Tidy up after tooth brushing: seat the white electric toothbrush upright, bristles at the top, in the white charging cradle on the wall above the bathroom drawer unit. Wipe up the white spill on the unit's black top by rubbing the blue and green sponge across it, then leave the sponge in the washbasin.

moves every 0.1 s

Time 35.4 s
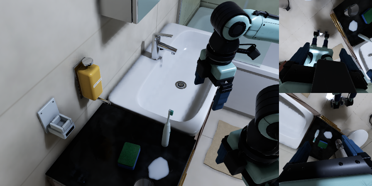C546 R548627373500600500533500406094e616597387 L551627309500600500467500594094e614604290

hold
R500505500501497498500
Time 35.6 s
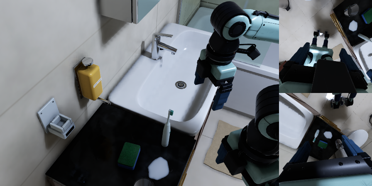C546 R548627373500600500533500406094e616597387 L551627309500600500467500594094e614604290

R499512499502493494496
R498521499505486489500
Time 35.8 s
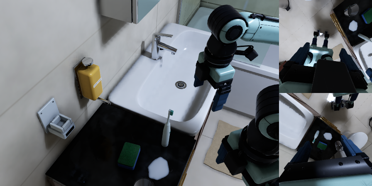C546 R548629373504600502538500407090e614597387 L552627309500600500467500594094e614604290

R496529499507480485497
R495535500510476483500
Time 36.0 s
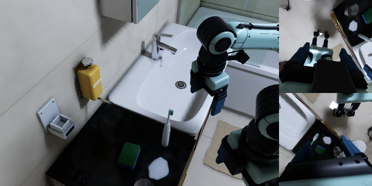C546 R547635373513599508550500413087e610598388 L551627309500600500467500594094e614604290

R495538500511475482500
R494538500513474483500
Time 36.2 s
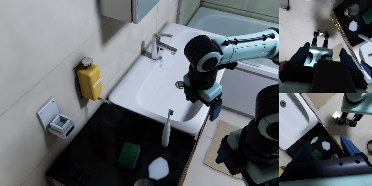C546 R546642373522596518563500423087e603599388 L551627309500600500467500594094e614604290

R494538500515474483494
R493538501517474485500
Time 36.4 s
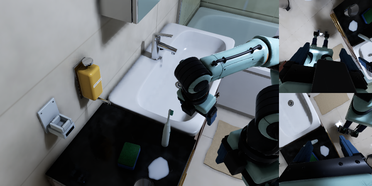C546 R545649373528591532575500434081e597601388 L551627309500600500467500594094e614604290

R492538502518474486500
R490537502518474488500
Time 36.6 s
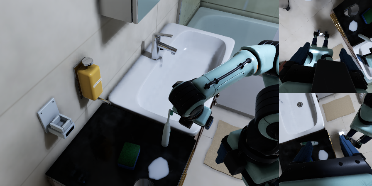C546 R544654373529586543583500444081e591603387 L551627309500600500467500594094e614604290

R489537502519474490495
R489536501520474492500
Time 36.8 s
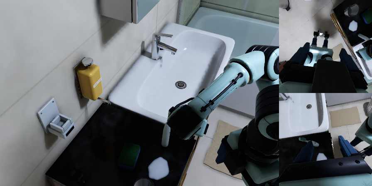C546 R542661374526578557591500458076e585606386 L551627309500600500467500594094e614604290

R488536501520474493497
R487535501521474495500
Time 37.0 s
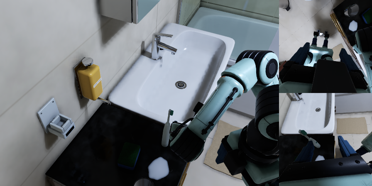C546 R540667374519568571597500474073e580609384 L551627309500600500467500594094e614604290

R486536501521473496500e475515484
R486536502522473499500e479512478
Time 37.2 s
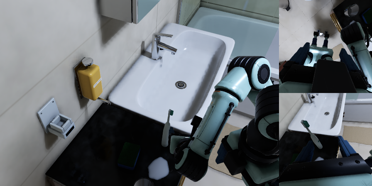C546 R536675374504555584600500495073e575612381 L551627309500600500467500594094e614604290

R485536503522474500497e482511473
R485536506521475502500e484511471
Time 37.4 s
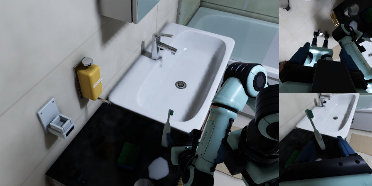C546 R534682375490542590599500511070e571614376 L551627309500600500467500594094e614604290

R485535509520476503500e485513471
R487530510516479504500e487512475
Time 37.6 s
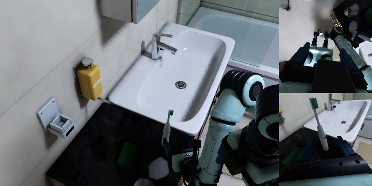C546 R531687376479533592597500523070e568616371 L551627309500600500467500594094e614604290

R490523510512483504500e489511481
R494515507507490503500
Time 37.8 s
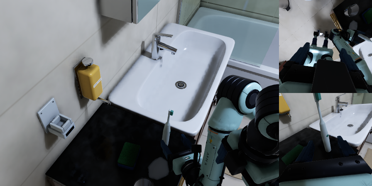C546 R529692378467524591594500534070e566619367 L551627309500600500467500594094e614604290

R497507504504495501500
hold
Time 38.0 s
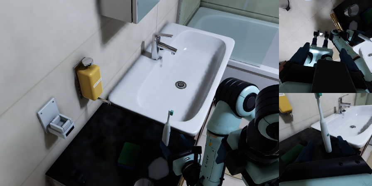C546 R529694379463521590592500538070e565620365 L551627309500600500467500594094e614604290

hold
R500501502500500500495
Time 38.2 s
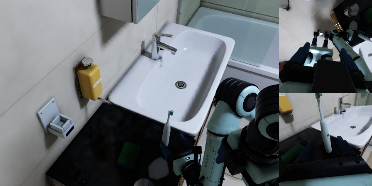C546 R529694379463521590592500538070e565620365 L551627309500600500467500594094e614604290

R497505510
R493511519500500500490
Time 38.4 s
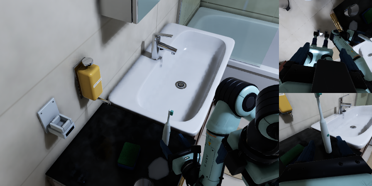C546 R528694380463521590592500538058e565620366 L551627309500600500467500594094e614604290

R490515528
R489517532500500500494
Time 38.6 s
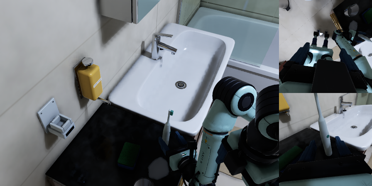C546 R526697386463521590592500538052e564621368 L551627309500600500467500594094e614604290

R489515530
R491511525
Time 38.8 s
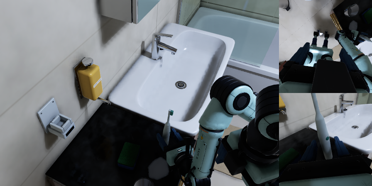C546 R524700391463521591592500538052e563622370 L551627309500600500467500594094e614604290

R494506515
hold
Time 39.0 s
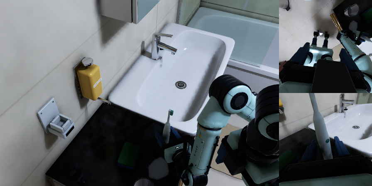C546 R523701394463521590592500538052e562623371 L551627309500600500467500594094e614604290

hold
R500500500500500500460
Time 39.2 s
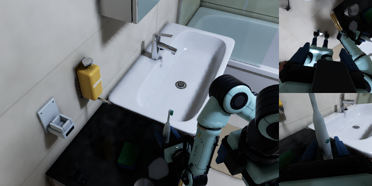C546 R523701394463521590592500538052e562623371 L551627309500600500467500594094e614604290

R500500500500500500460
R500500500500500500460
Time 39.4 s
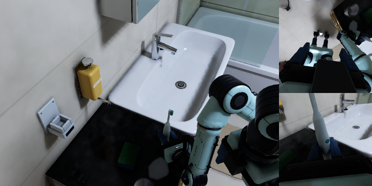C546 R523701394463521590592500538028e562623371 L551627309500600500467500594094e614604290

hold
hold
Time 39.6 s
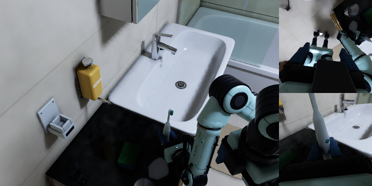C546 R523701394463521590592500538028e562623371 L551627309500600500467500594094e614604290

hold
R497486500500499500500
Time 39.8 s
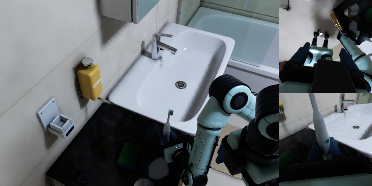C546 R523701394463521590592500538028e562623371 L551627309500600500467500594094e614604290

R493472500500497500500
R483454501499493500500
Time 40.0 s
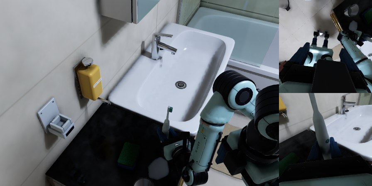C546 R521695394461521590592500540028e565620372 L551627309500600500467500594094e614604290

R473446501500488500500
R458445501500482501500
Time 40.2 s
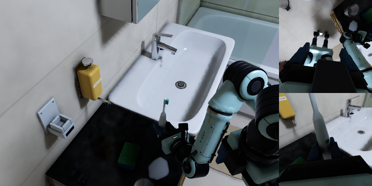C546 R516685394454521586588500547028e571614376 L551627309500600500467500594094e614604290

R447451501500478501500
R439458502500475500500
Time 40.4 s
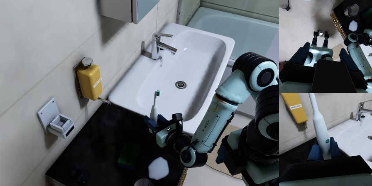C546 R506676394442521579581500559028e577610380 L551627309500600500467500594094e614604290

R435461501500474500500
R434463501500473500500
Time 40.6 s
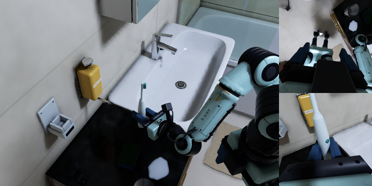C546 R494670394430521568570500571028e581608383 L551627309500600500467500594094e614604290

R435463500500473501500
R437464500500473500500
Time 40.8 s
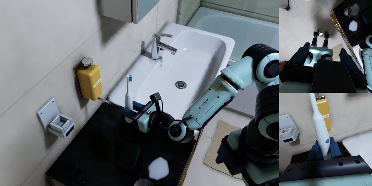C546 R482663394420521556557500582028e584607385 L551627309500600500467500594094e614604290

R441467500500475500500
R451472500500479500500
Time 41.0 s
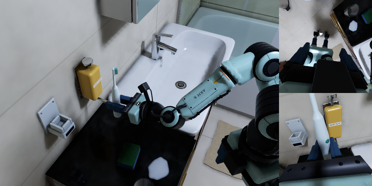C546 R471657394412521543544500590028e585606387 L551627309500600500467500594094e614604290

R464480500500484500500
R480489500500491500500
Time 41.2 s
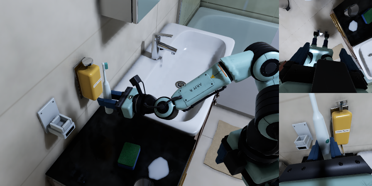C546 R466654394409521536537500593028e584607388 L551627309500600500467500594094e614604290

R492496500500496500500
R498500499
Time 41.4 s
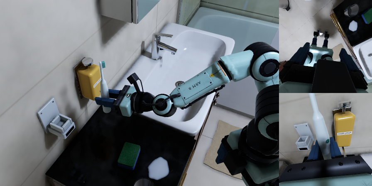C546 R464653394408521533534499594028e584607388 L551627309500600500467500594094e614604290

hold
hold
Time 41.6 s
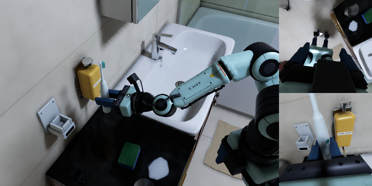C546 R464653394408521533534499594028e584607388 L551627309500600500467500594094e614604290

hold
R490494495
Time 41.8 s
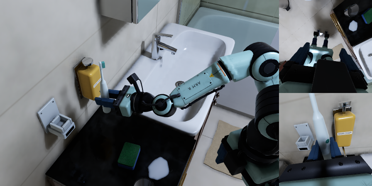C546 R464653394408521533534500594028e584607388 L551627309500600500467500594094e614604290

R480487490
R468480484
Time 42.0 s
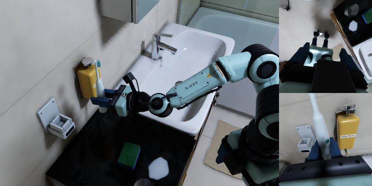C546 R460650392408521533534500594028e582608387 L551627309500600500467500594094e614604290

R463476481
R459474479
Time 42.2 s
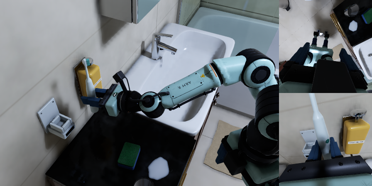C546 R453645388408521533534500594028e578610384 L551627309500600500467500594094e614604290

R459474478
R458476478
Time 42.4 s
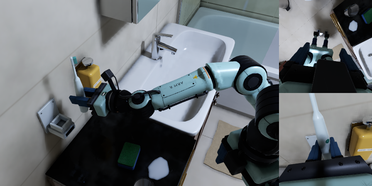C546 R445641384408522533534500594028e572614381 L551627309500600500467500594094e614604290

R458480478
R460487480
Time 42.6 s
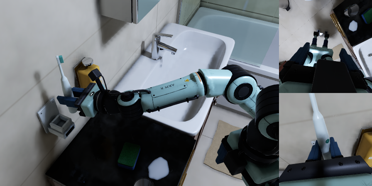C546 R437637380408522533534500594028e566619377 L551627309500600500467500594094e614604290

R465495483
R475506488
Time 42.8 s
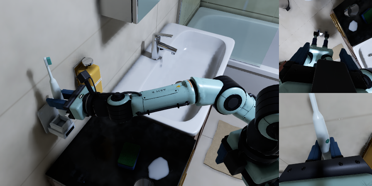C546 R431637377408522533534500594028e560626373 L551627309500600500467500594094e614604290

R484515493
R493518497
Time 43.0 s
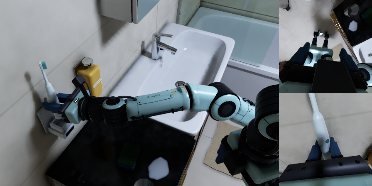C546 R429640375408521533534500594028e557630371 L551627309500600500467500594094e614604290

R497518499
R500516500
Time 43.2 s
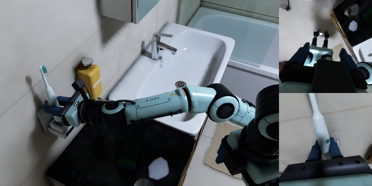C546 R428642376408521533534500594028e556631370 L551627309500600500467500594094e614604290

R500517500
R500516500
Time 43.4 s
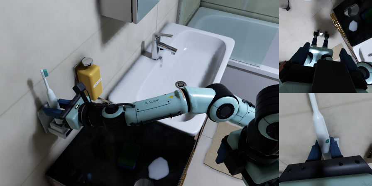C546 R428645375408521533534500594028e556631370 L551627309500600500467500594094e614604290

R500516500e499502504
R501515500e499502504
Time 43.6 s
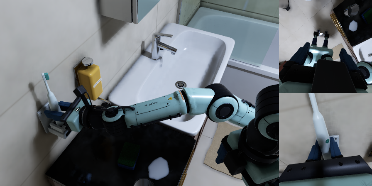C546 R428648375408521533534500594028e556632370 L551627309500600500467500594094e614604290

R501513500
hold
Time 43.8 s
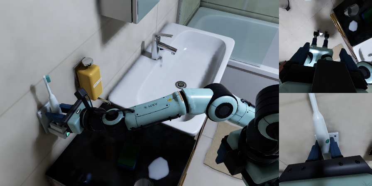C546 R429651376408521533534500594028e556632371 L551627309500600500467500594094e614604290

R500503499
hold
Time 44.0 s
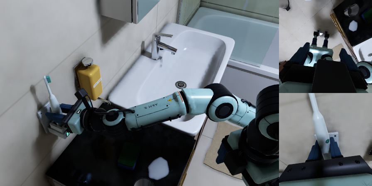C546 R429651376408521533534499594028e556632371 L552627309500600500467500594094e614604290

hold
R500503499499500500518
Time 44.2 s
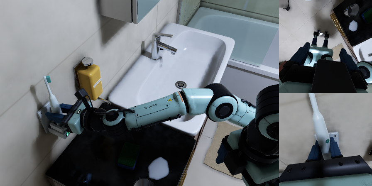C546 R429651376408521533534500594033e556632371 L551627309500600500467500594094e614604290

hold
R500500500
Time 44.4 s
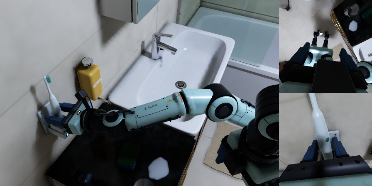C546 R429652375408521533534500594046e556632371 L551627309500600500467500594094e614604290

hold
R507499498
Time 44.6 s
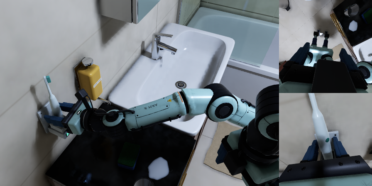C546 R429652375408521533534500594046e556632371 L551627309500600500467500594094e614604290

R519499493
R535499488500501498503
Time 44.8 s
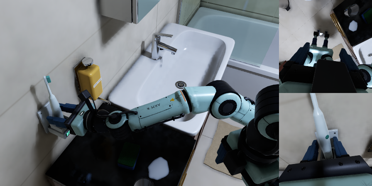C546 R432652374408521533534500594046e557629371 L551627309500600500467500594094e614604290

R549500485499505496500
R553506488496511491507
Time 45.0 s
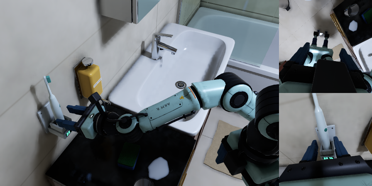C546 R442652371410524536537500593053e563622372 L551627309500600500467500594094e614604290

R549513494492519485500
R541520501489524481505
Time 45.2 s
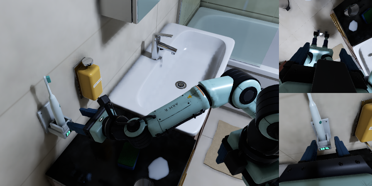C546 R451654371417534545548501588058e567618372 L552627309500600500467500594094e614604290

R534523504486527479500
R531524505484528479505
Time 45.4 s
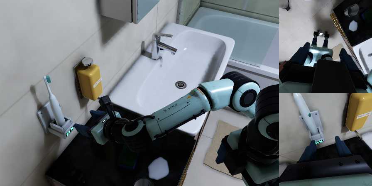C546 R456658372431547554562501578063e566619370 L551627309500600500467500594094e614604290

R530523503482528480500
R530524502481527482505
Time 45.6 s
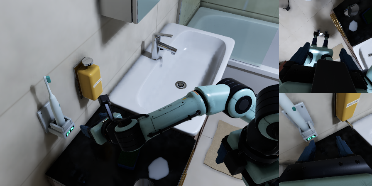C546 R460661372443558558572501569063e563622367 L551627309500600500467500594094e614604290

R530524502479527484500
R529524501478527486505
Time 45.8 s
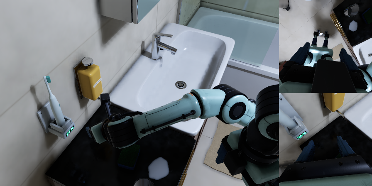C546 R467666373464573558585501553073e560626365 L551627309500600500467500594094e614604290

R529524501477528488500
R528525499477528490504
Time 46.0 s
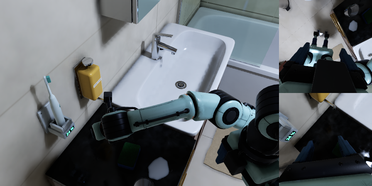C546 R472671373479583551593501537077e556631364 L551627309500600500467500594094e614604290

R527527499476528492500
R527529498476527495503
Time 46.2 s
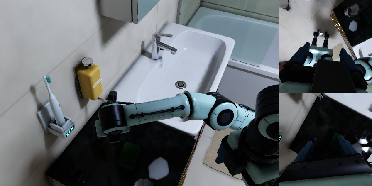C546 R477675373491591541598500520080e554634365 L551627309500600500467500594094e614604290

R526532498475527497500
R526535498475527499500
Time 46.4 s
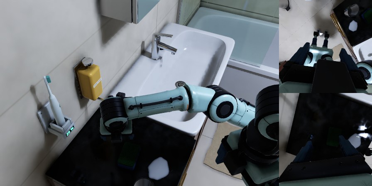C546 R482681373498596527600501503080e555633371 L551627309500600500467500594094e614604290

R524540497476526501500
R521539497479523502500
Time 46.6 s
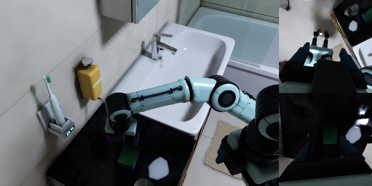C546 R486689372501599513599501487080e558629378 L551627309500600500467500594094e614604290

R516535497483518502500
R510524499489512502503
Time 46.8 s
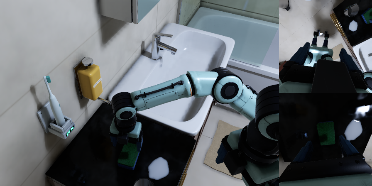C546 R489695372501600503597500476081e561626383 L551627309500600500467500594094e614604290

R505513499
hold
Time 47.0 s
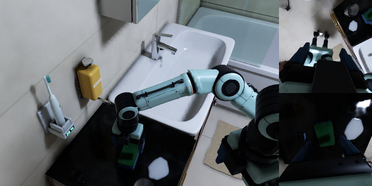C546 R490697372500600500596500473083e562625385 L551627309500600500467500594094e614604290

hold
hold
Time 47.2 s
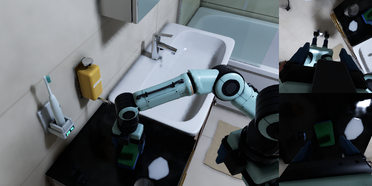C546 R490697371500600500596500473083e562625385 L551627309500600500467500594094e614604290

hold
hold
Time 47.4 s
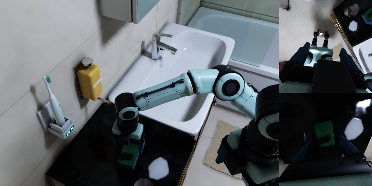C546 R490697371500600500596500473083e562625385 L551627309500600500467500594094e614604290

R500510500
R500521500
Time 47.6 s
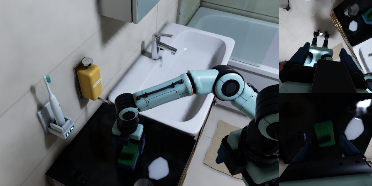C546 R490698371500600500596500473083e562625385 L551627309500600500467500594094e614604290

R500533500
R499537500500500500495
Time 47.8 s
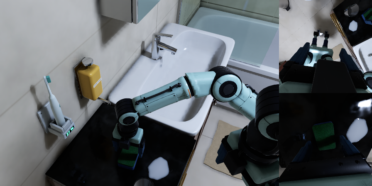C546 R490703371500600500596500473083e561627385 L551627309500600500467500594094e614604290

R499533500
R500526500
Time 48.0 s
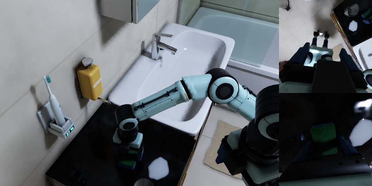C546 R490710371500600500596500473078e559629385 L551627309500600500467500594094e614604290

R500514500
hold
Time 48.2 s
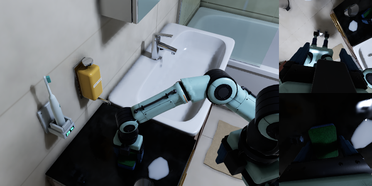C546 R490714371500600500596500473078e559630385 L551627309500600500467500594094e614604290

R500501500
R500500500500500500463
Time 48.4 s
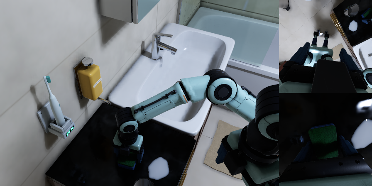C546 R490714371500600500596500473078e559630385 L551627309500600500467500594094e614604290

hold
hold
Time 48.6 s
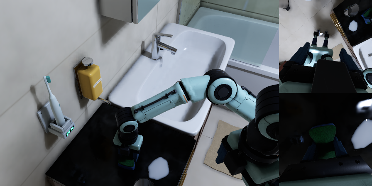C546 R490713371500600500596500473045e559630385 L551627309500600500467500594094e614604290

hold
hold
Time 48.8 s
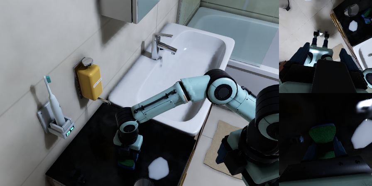C546 R490713371500600500596500473044e559630385 L551627309500600500467500594094e614604290

hold
R513502499500500500496
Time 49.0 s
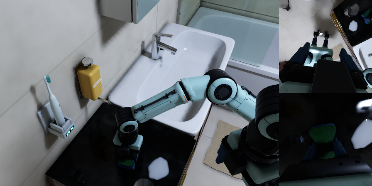C546 R490713371500600500596500473044e559630385 L551627309500600500467500594094e614604290

R526503497
R540503495
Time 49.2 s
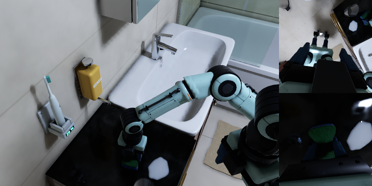C546 R495714371499600500596501473043e561627386 L551627309500600500467500594094e614604290

R546503492
R549503489
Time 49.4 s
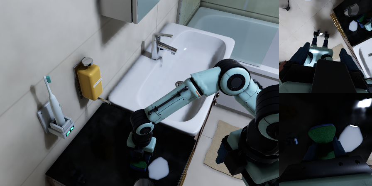C546 R501714370499600500596501473043e566622387 L551627309500600500467500594094e614604290

R549502487
R549502486
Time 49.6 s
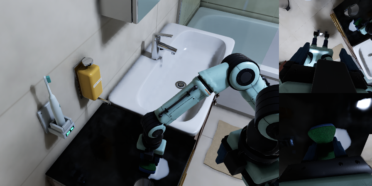C546 R512714367499600500596501473043e571617388 L551627309500600500467500594094e614604290

R549502486
R548502485
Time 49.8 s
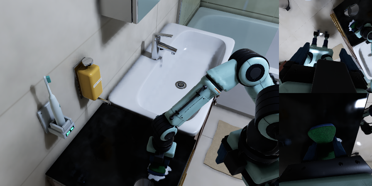C546 R520714365499600500596501473043e576613388 L551627309500600500467500594094e614604290

R545501483
R527501476
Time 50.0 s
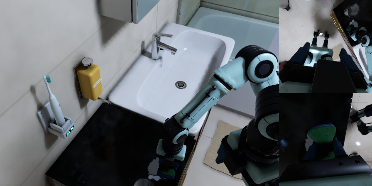C546 R528714362499600500596501473043e580610388 L551627309500600500467500594094e614604290

R505501471
R479502480
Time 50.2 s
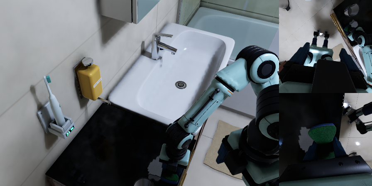C546 R529714357500600501596500473043e581609387 L552627309500600500467500594094e614604290

R463502495e475518499
R453502509
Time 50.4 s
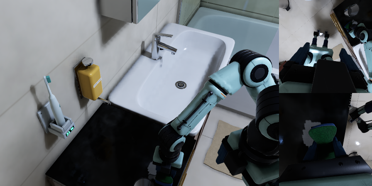C546 R522714357500600501596500473043e576612386 L552627309500600500467500594094e614604290

R451502514
R450501515
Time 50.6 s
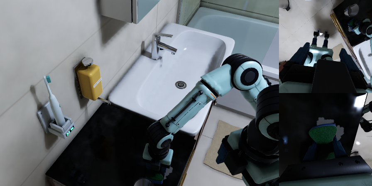C546 R513714359501600500596499473043e572616386 L552627309500600500467500594094e614604290

R451501514
R456502513
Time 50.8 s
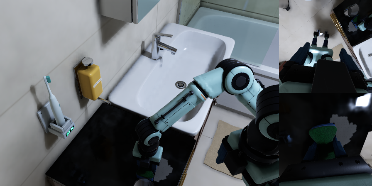C546 R505714361501600500596499473043e567620386 L552627309500600500467500594094e614604290

R464502511
R478502507
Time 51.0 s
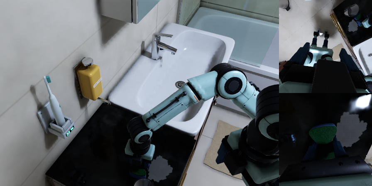C546 R499714363501600500596499473043e563624386 L552627309500600500467500594094e614604290

hold
hold
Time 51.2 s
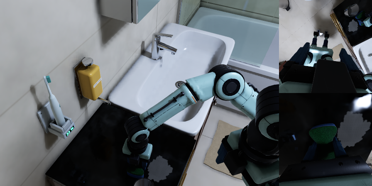C546 R498714363501600500596499473043e562625385 L552627309500600500467500594094e614604290

R497501501
hold
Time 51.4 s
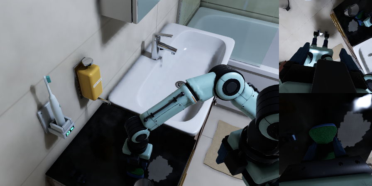C546 R498714363501600500596499473043e562625385 L552627309500600500467500594094e614604290

hold
hold
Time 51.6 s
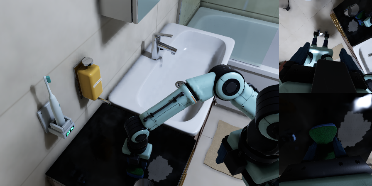C546 R498714363501600500596500473043e562625385 L552627309500600500467500594094e614604290

R501491508
R505480517500501501500
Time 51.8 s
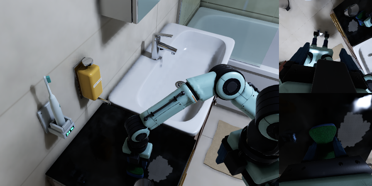C546 R498713365500600500596500473043e563625386 L551627309500600500467500594094e614604290

R511466530500502501500
R516459538500502500500
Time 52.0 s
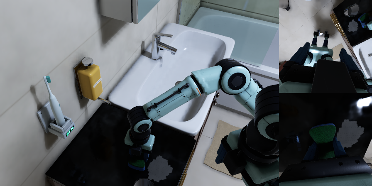C546 R500706370500600500596500472043e566621388 L551627309500600500467500594094e614604290

R521460549500502500500
R524469556500503499500
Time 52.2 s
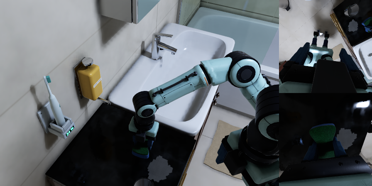C546 R504699379500600500596500471042e572617391 L551627309500600500467500594094e614604290

R527482563500503500500
R528491565500503500500
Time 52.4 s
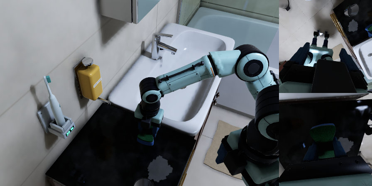C546 R509696391500600500595500469042e578613394 L551627309500600500467500594094e614604290

R529497567500503500500
R528499566
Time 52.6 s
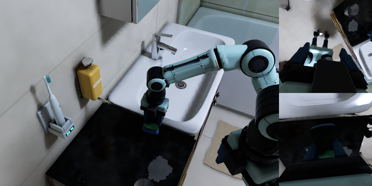C546 R513695400499600500595501467042e583611396 L551627309500600500467500594094e614604290

R529500567500503499500
R529500567
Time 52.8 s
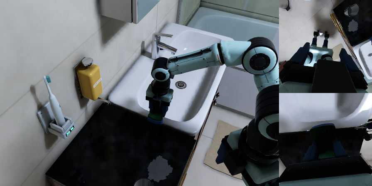C546 R519696415500600500594500465042e586610398 L551627309500600500467500594094e614604290

R529500567500503500500
R529500567500503500500
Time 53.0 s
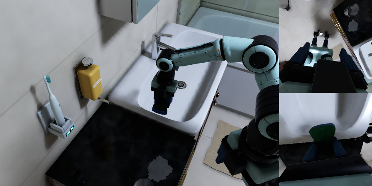C546 R524695428500600500593500464042e588609399 L551627309500600500467500594094e614604290

R528500567500503500500
R529502567500503500500
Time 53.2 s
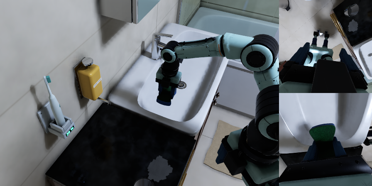C546 R529696440500600500593500462042e588610402 L551627309500600500467500594094e614604290

R529506566501503500500
R528511565501503500500
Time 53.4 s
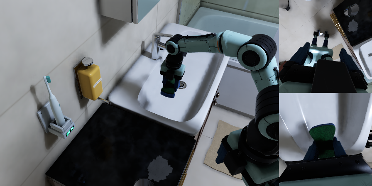C546 R533696449500600500592500461042e588612405 L551627309500600500467500594094e614604290

R526522562
R524533557500502500500
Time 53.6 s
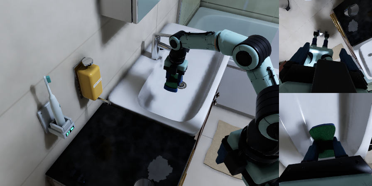C546 R538699461500600500591500460042e586616410 L551627309500600500467500594094e614604290

R521547546500502500500
R516555536
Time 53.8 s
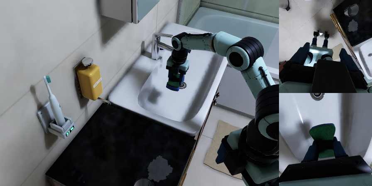C546 R542707470500600500591500458042e584621415 L551627309500600500467500594094e614604290

R512562526501502500500
R508565520
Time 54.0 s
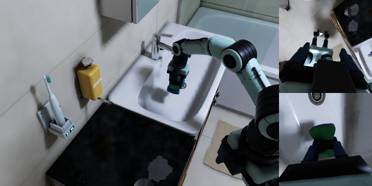C546 R544721477500600500590500457042e582627420 L551627309500600500467500594094e614604290

R506564515
R505559511
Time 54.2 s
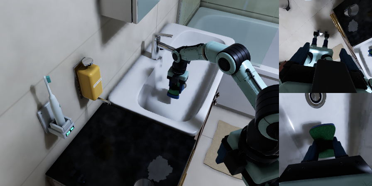C546 R545733479500600500590500457042e581634424 L551627309500600500467500594094e614604290

R503547507
R501534503
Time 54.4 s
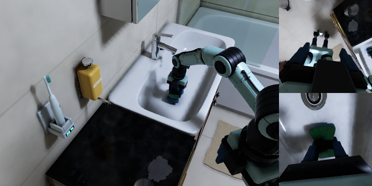C546 R546741481500600500590500457042e579640427 L551627309500600500467500594094e614604290

R500519500
hold
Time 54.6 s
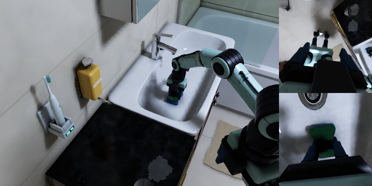C546 R546744481500600500590500457042e579643429 L551627309500600500467500594094e614604290

R500501500
hold
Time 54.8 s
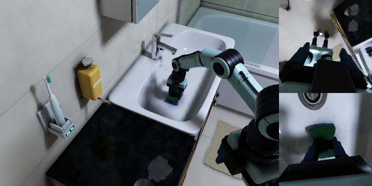C546 R546744481500600501590500457042e579643429 L551627309500600500467500594094e614604290

hold
R500500500499500500534
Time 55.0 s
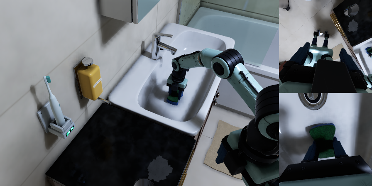C546 R546744481500600501590500457042e579643429 L551627309500600500467500594094e614604290

hold
hold
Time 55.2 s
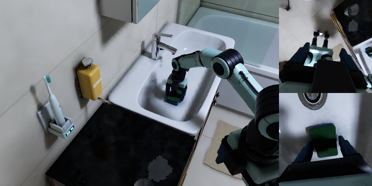C546 R546744481500600500590500457076e579643429 L551627309500600500467500594094e614604290

hold
R500498500
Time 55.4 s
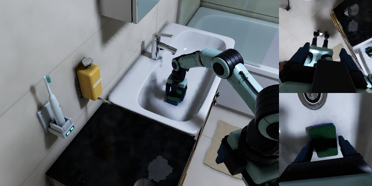C546 R546744481500600500590500457076e579643429 L551627309500600500467500594094e614604290

R500487500
R500472500
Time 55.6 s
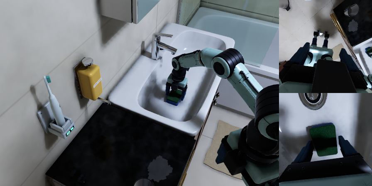C546 R546742481500600500590500457076e579642429 L551627309500600500467500594094e614604290

R500452500
R501439499
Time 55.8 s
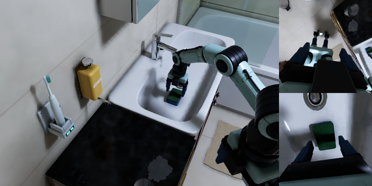C546 R546733481500600500590500457076e580638427 L551627309500600500467500594094e614604290

R503431499
R506429497
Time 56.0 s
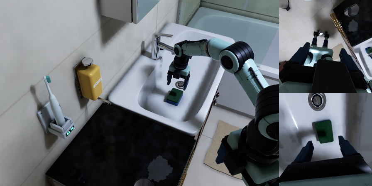C546 R546720480500600500590500457076e582632424 L551627309500600500467500594094e614604290

R510431495
R513435494
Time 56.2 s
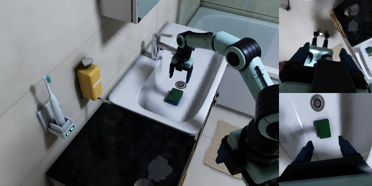C546 R548707479500600500590500457076e585625420 L551627309500600500467500594094e614604290

R512448494
R509462495
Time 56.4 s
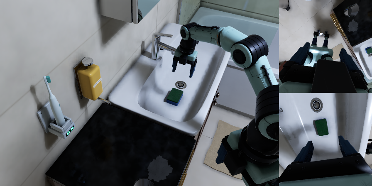C546 R551698478500600500590500457076e588620417 L551627309500600500467500594094e614604290

R505480497
hold
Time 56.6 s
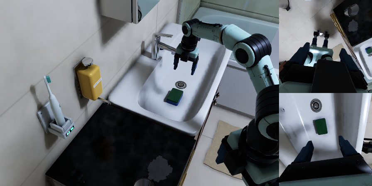C546 R551695478500600500590500457076e589618416 L551627309500600500467500594094e614604290

hold
hold
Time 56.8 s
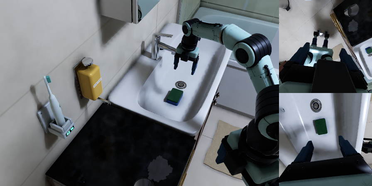C546 R552694478500600500590500457076e589618416 L551627309500600500467500594094e614604290

hold
hold
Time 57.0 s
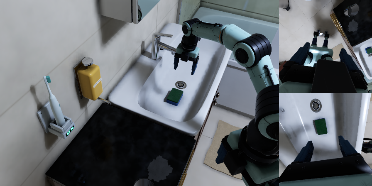C546 R552694478500600500590500457076e589618416 L551627309500600500467500594094e614604290

hold
hold
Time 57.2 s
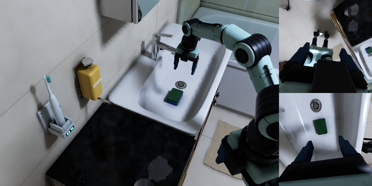C546 R552694478500600500590500457076e589618416 L551627309500600500467500594094e614604290

hold
hold
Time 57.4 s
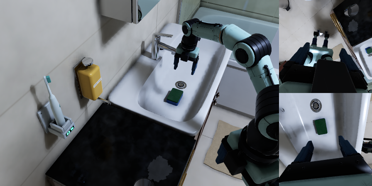C546 R552694478500600500590500457076e589618416 L551627309500600500467500594094e614604290

hold
hold
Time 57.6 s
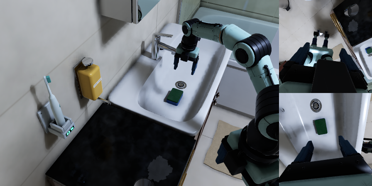C546 R552694478500600500590500457076e589618416 L551627309500600500467500594094e614604290

hold
hold
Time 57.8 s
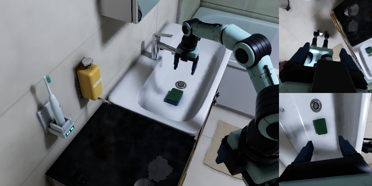C546 R552694478500600500590500457076e589618416 L551627309500600500467500594094e614604290

hold
hold
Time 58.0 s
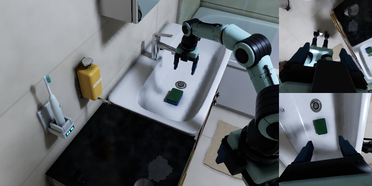C546 R552694478500600500590500457076e589618416 L551627309500600500467500594094e614604290

done
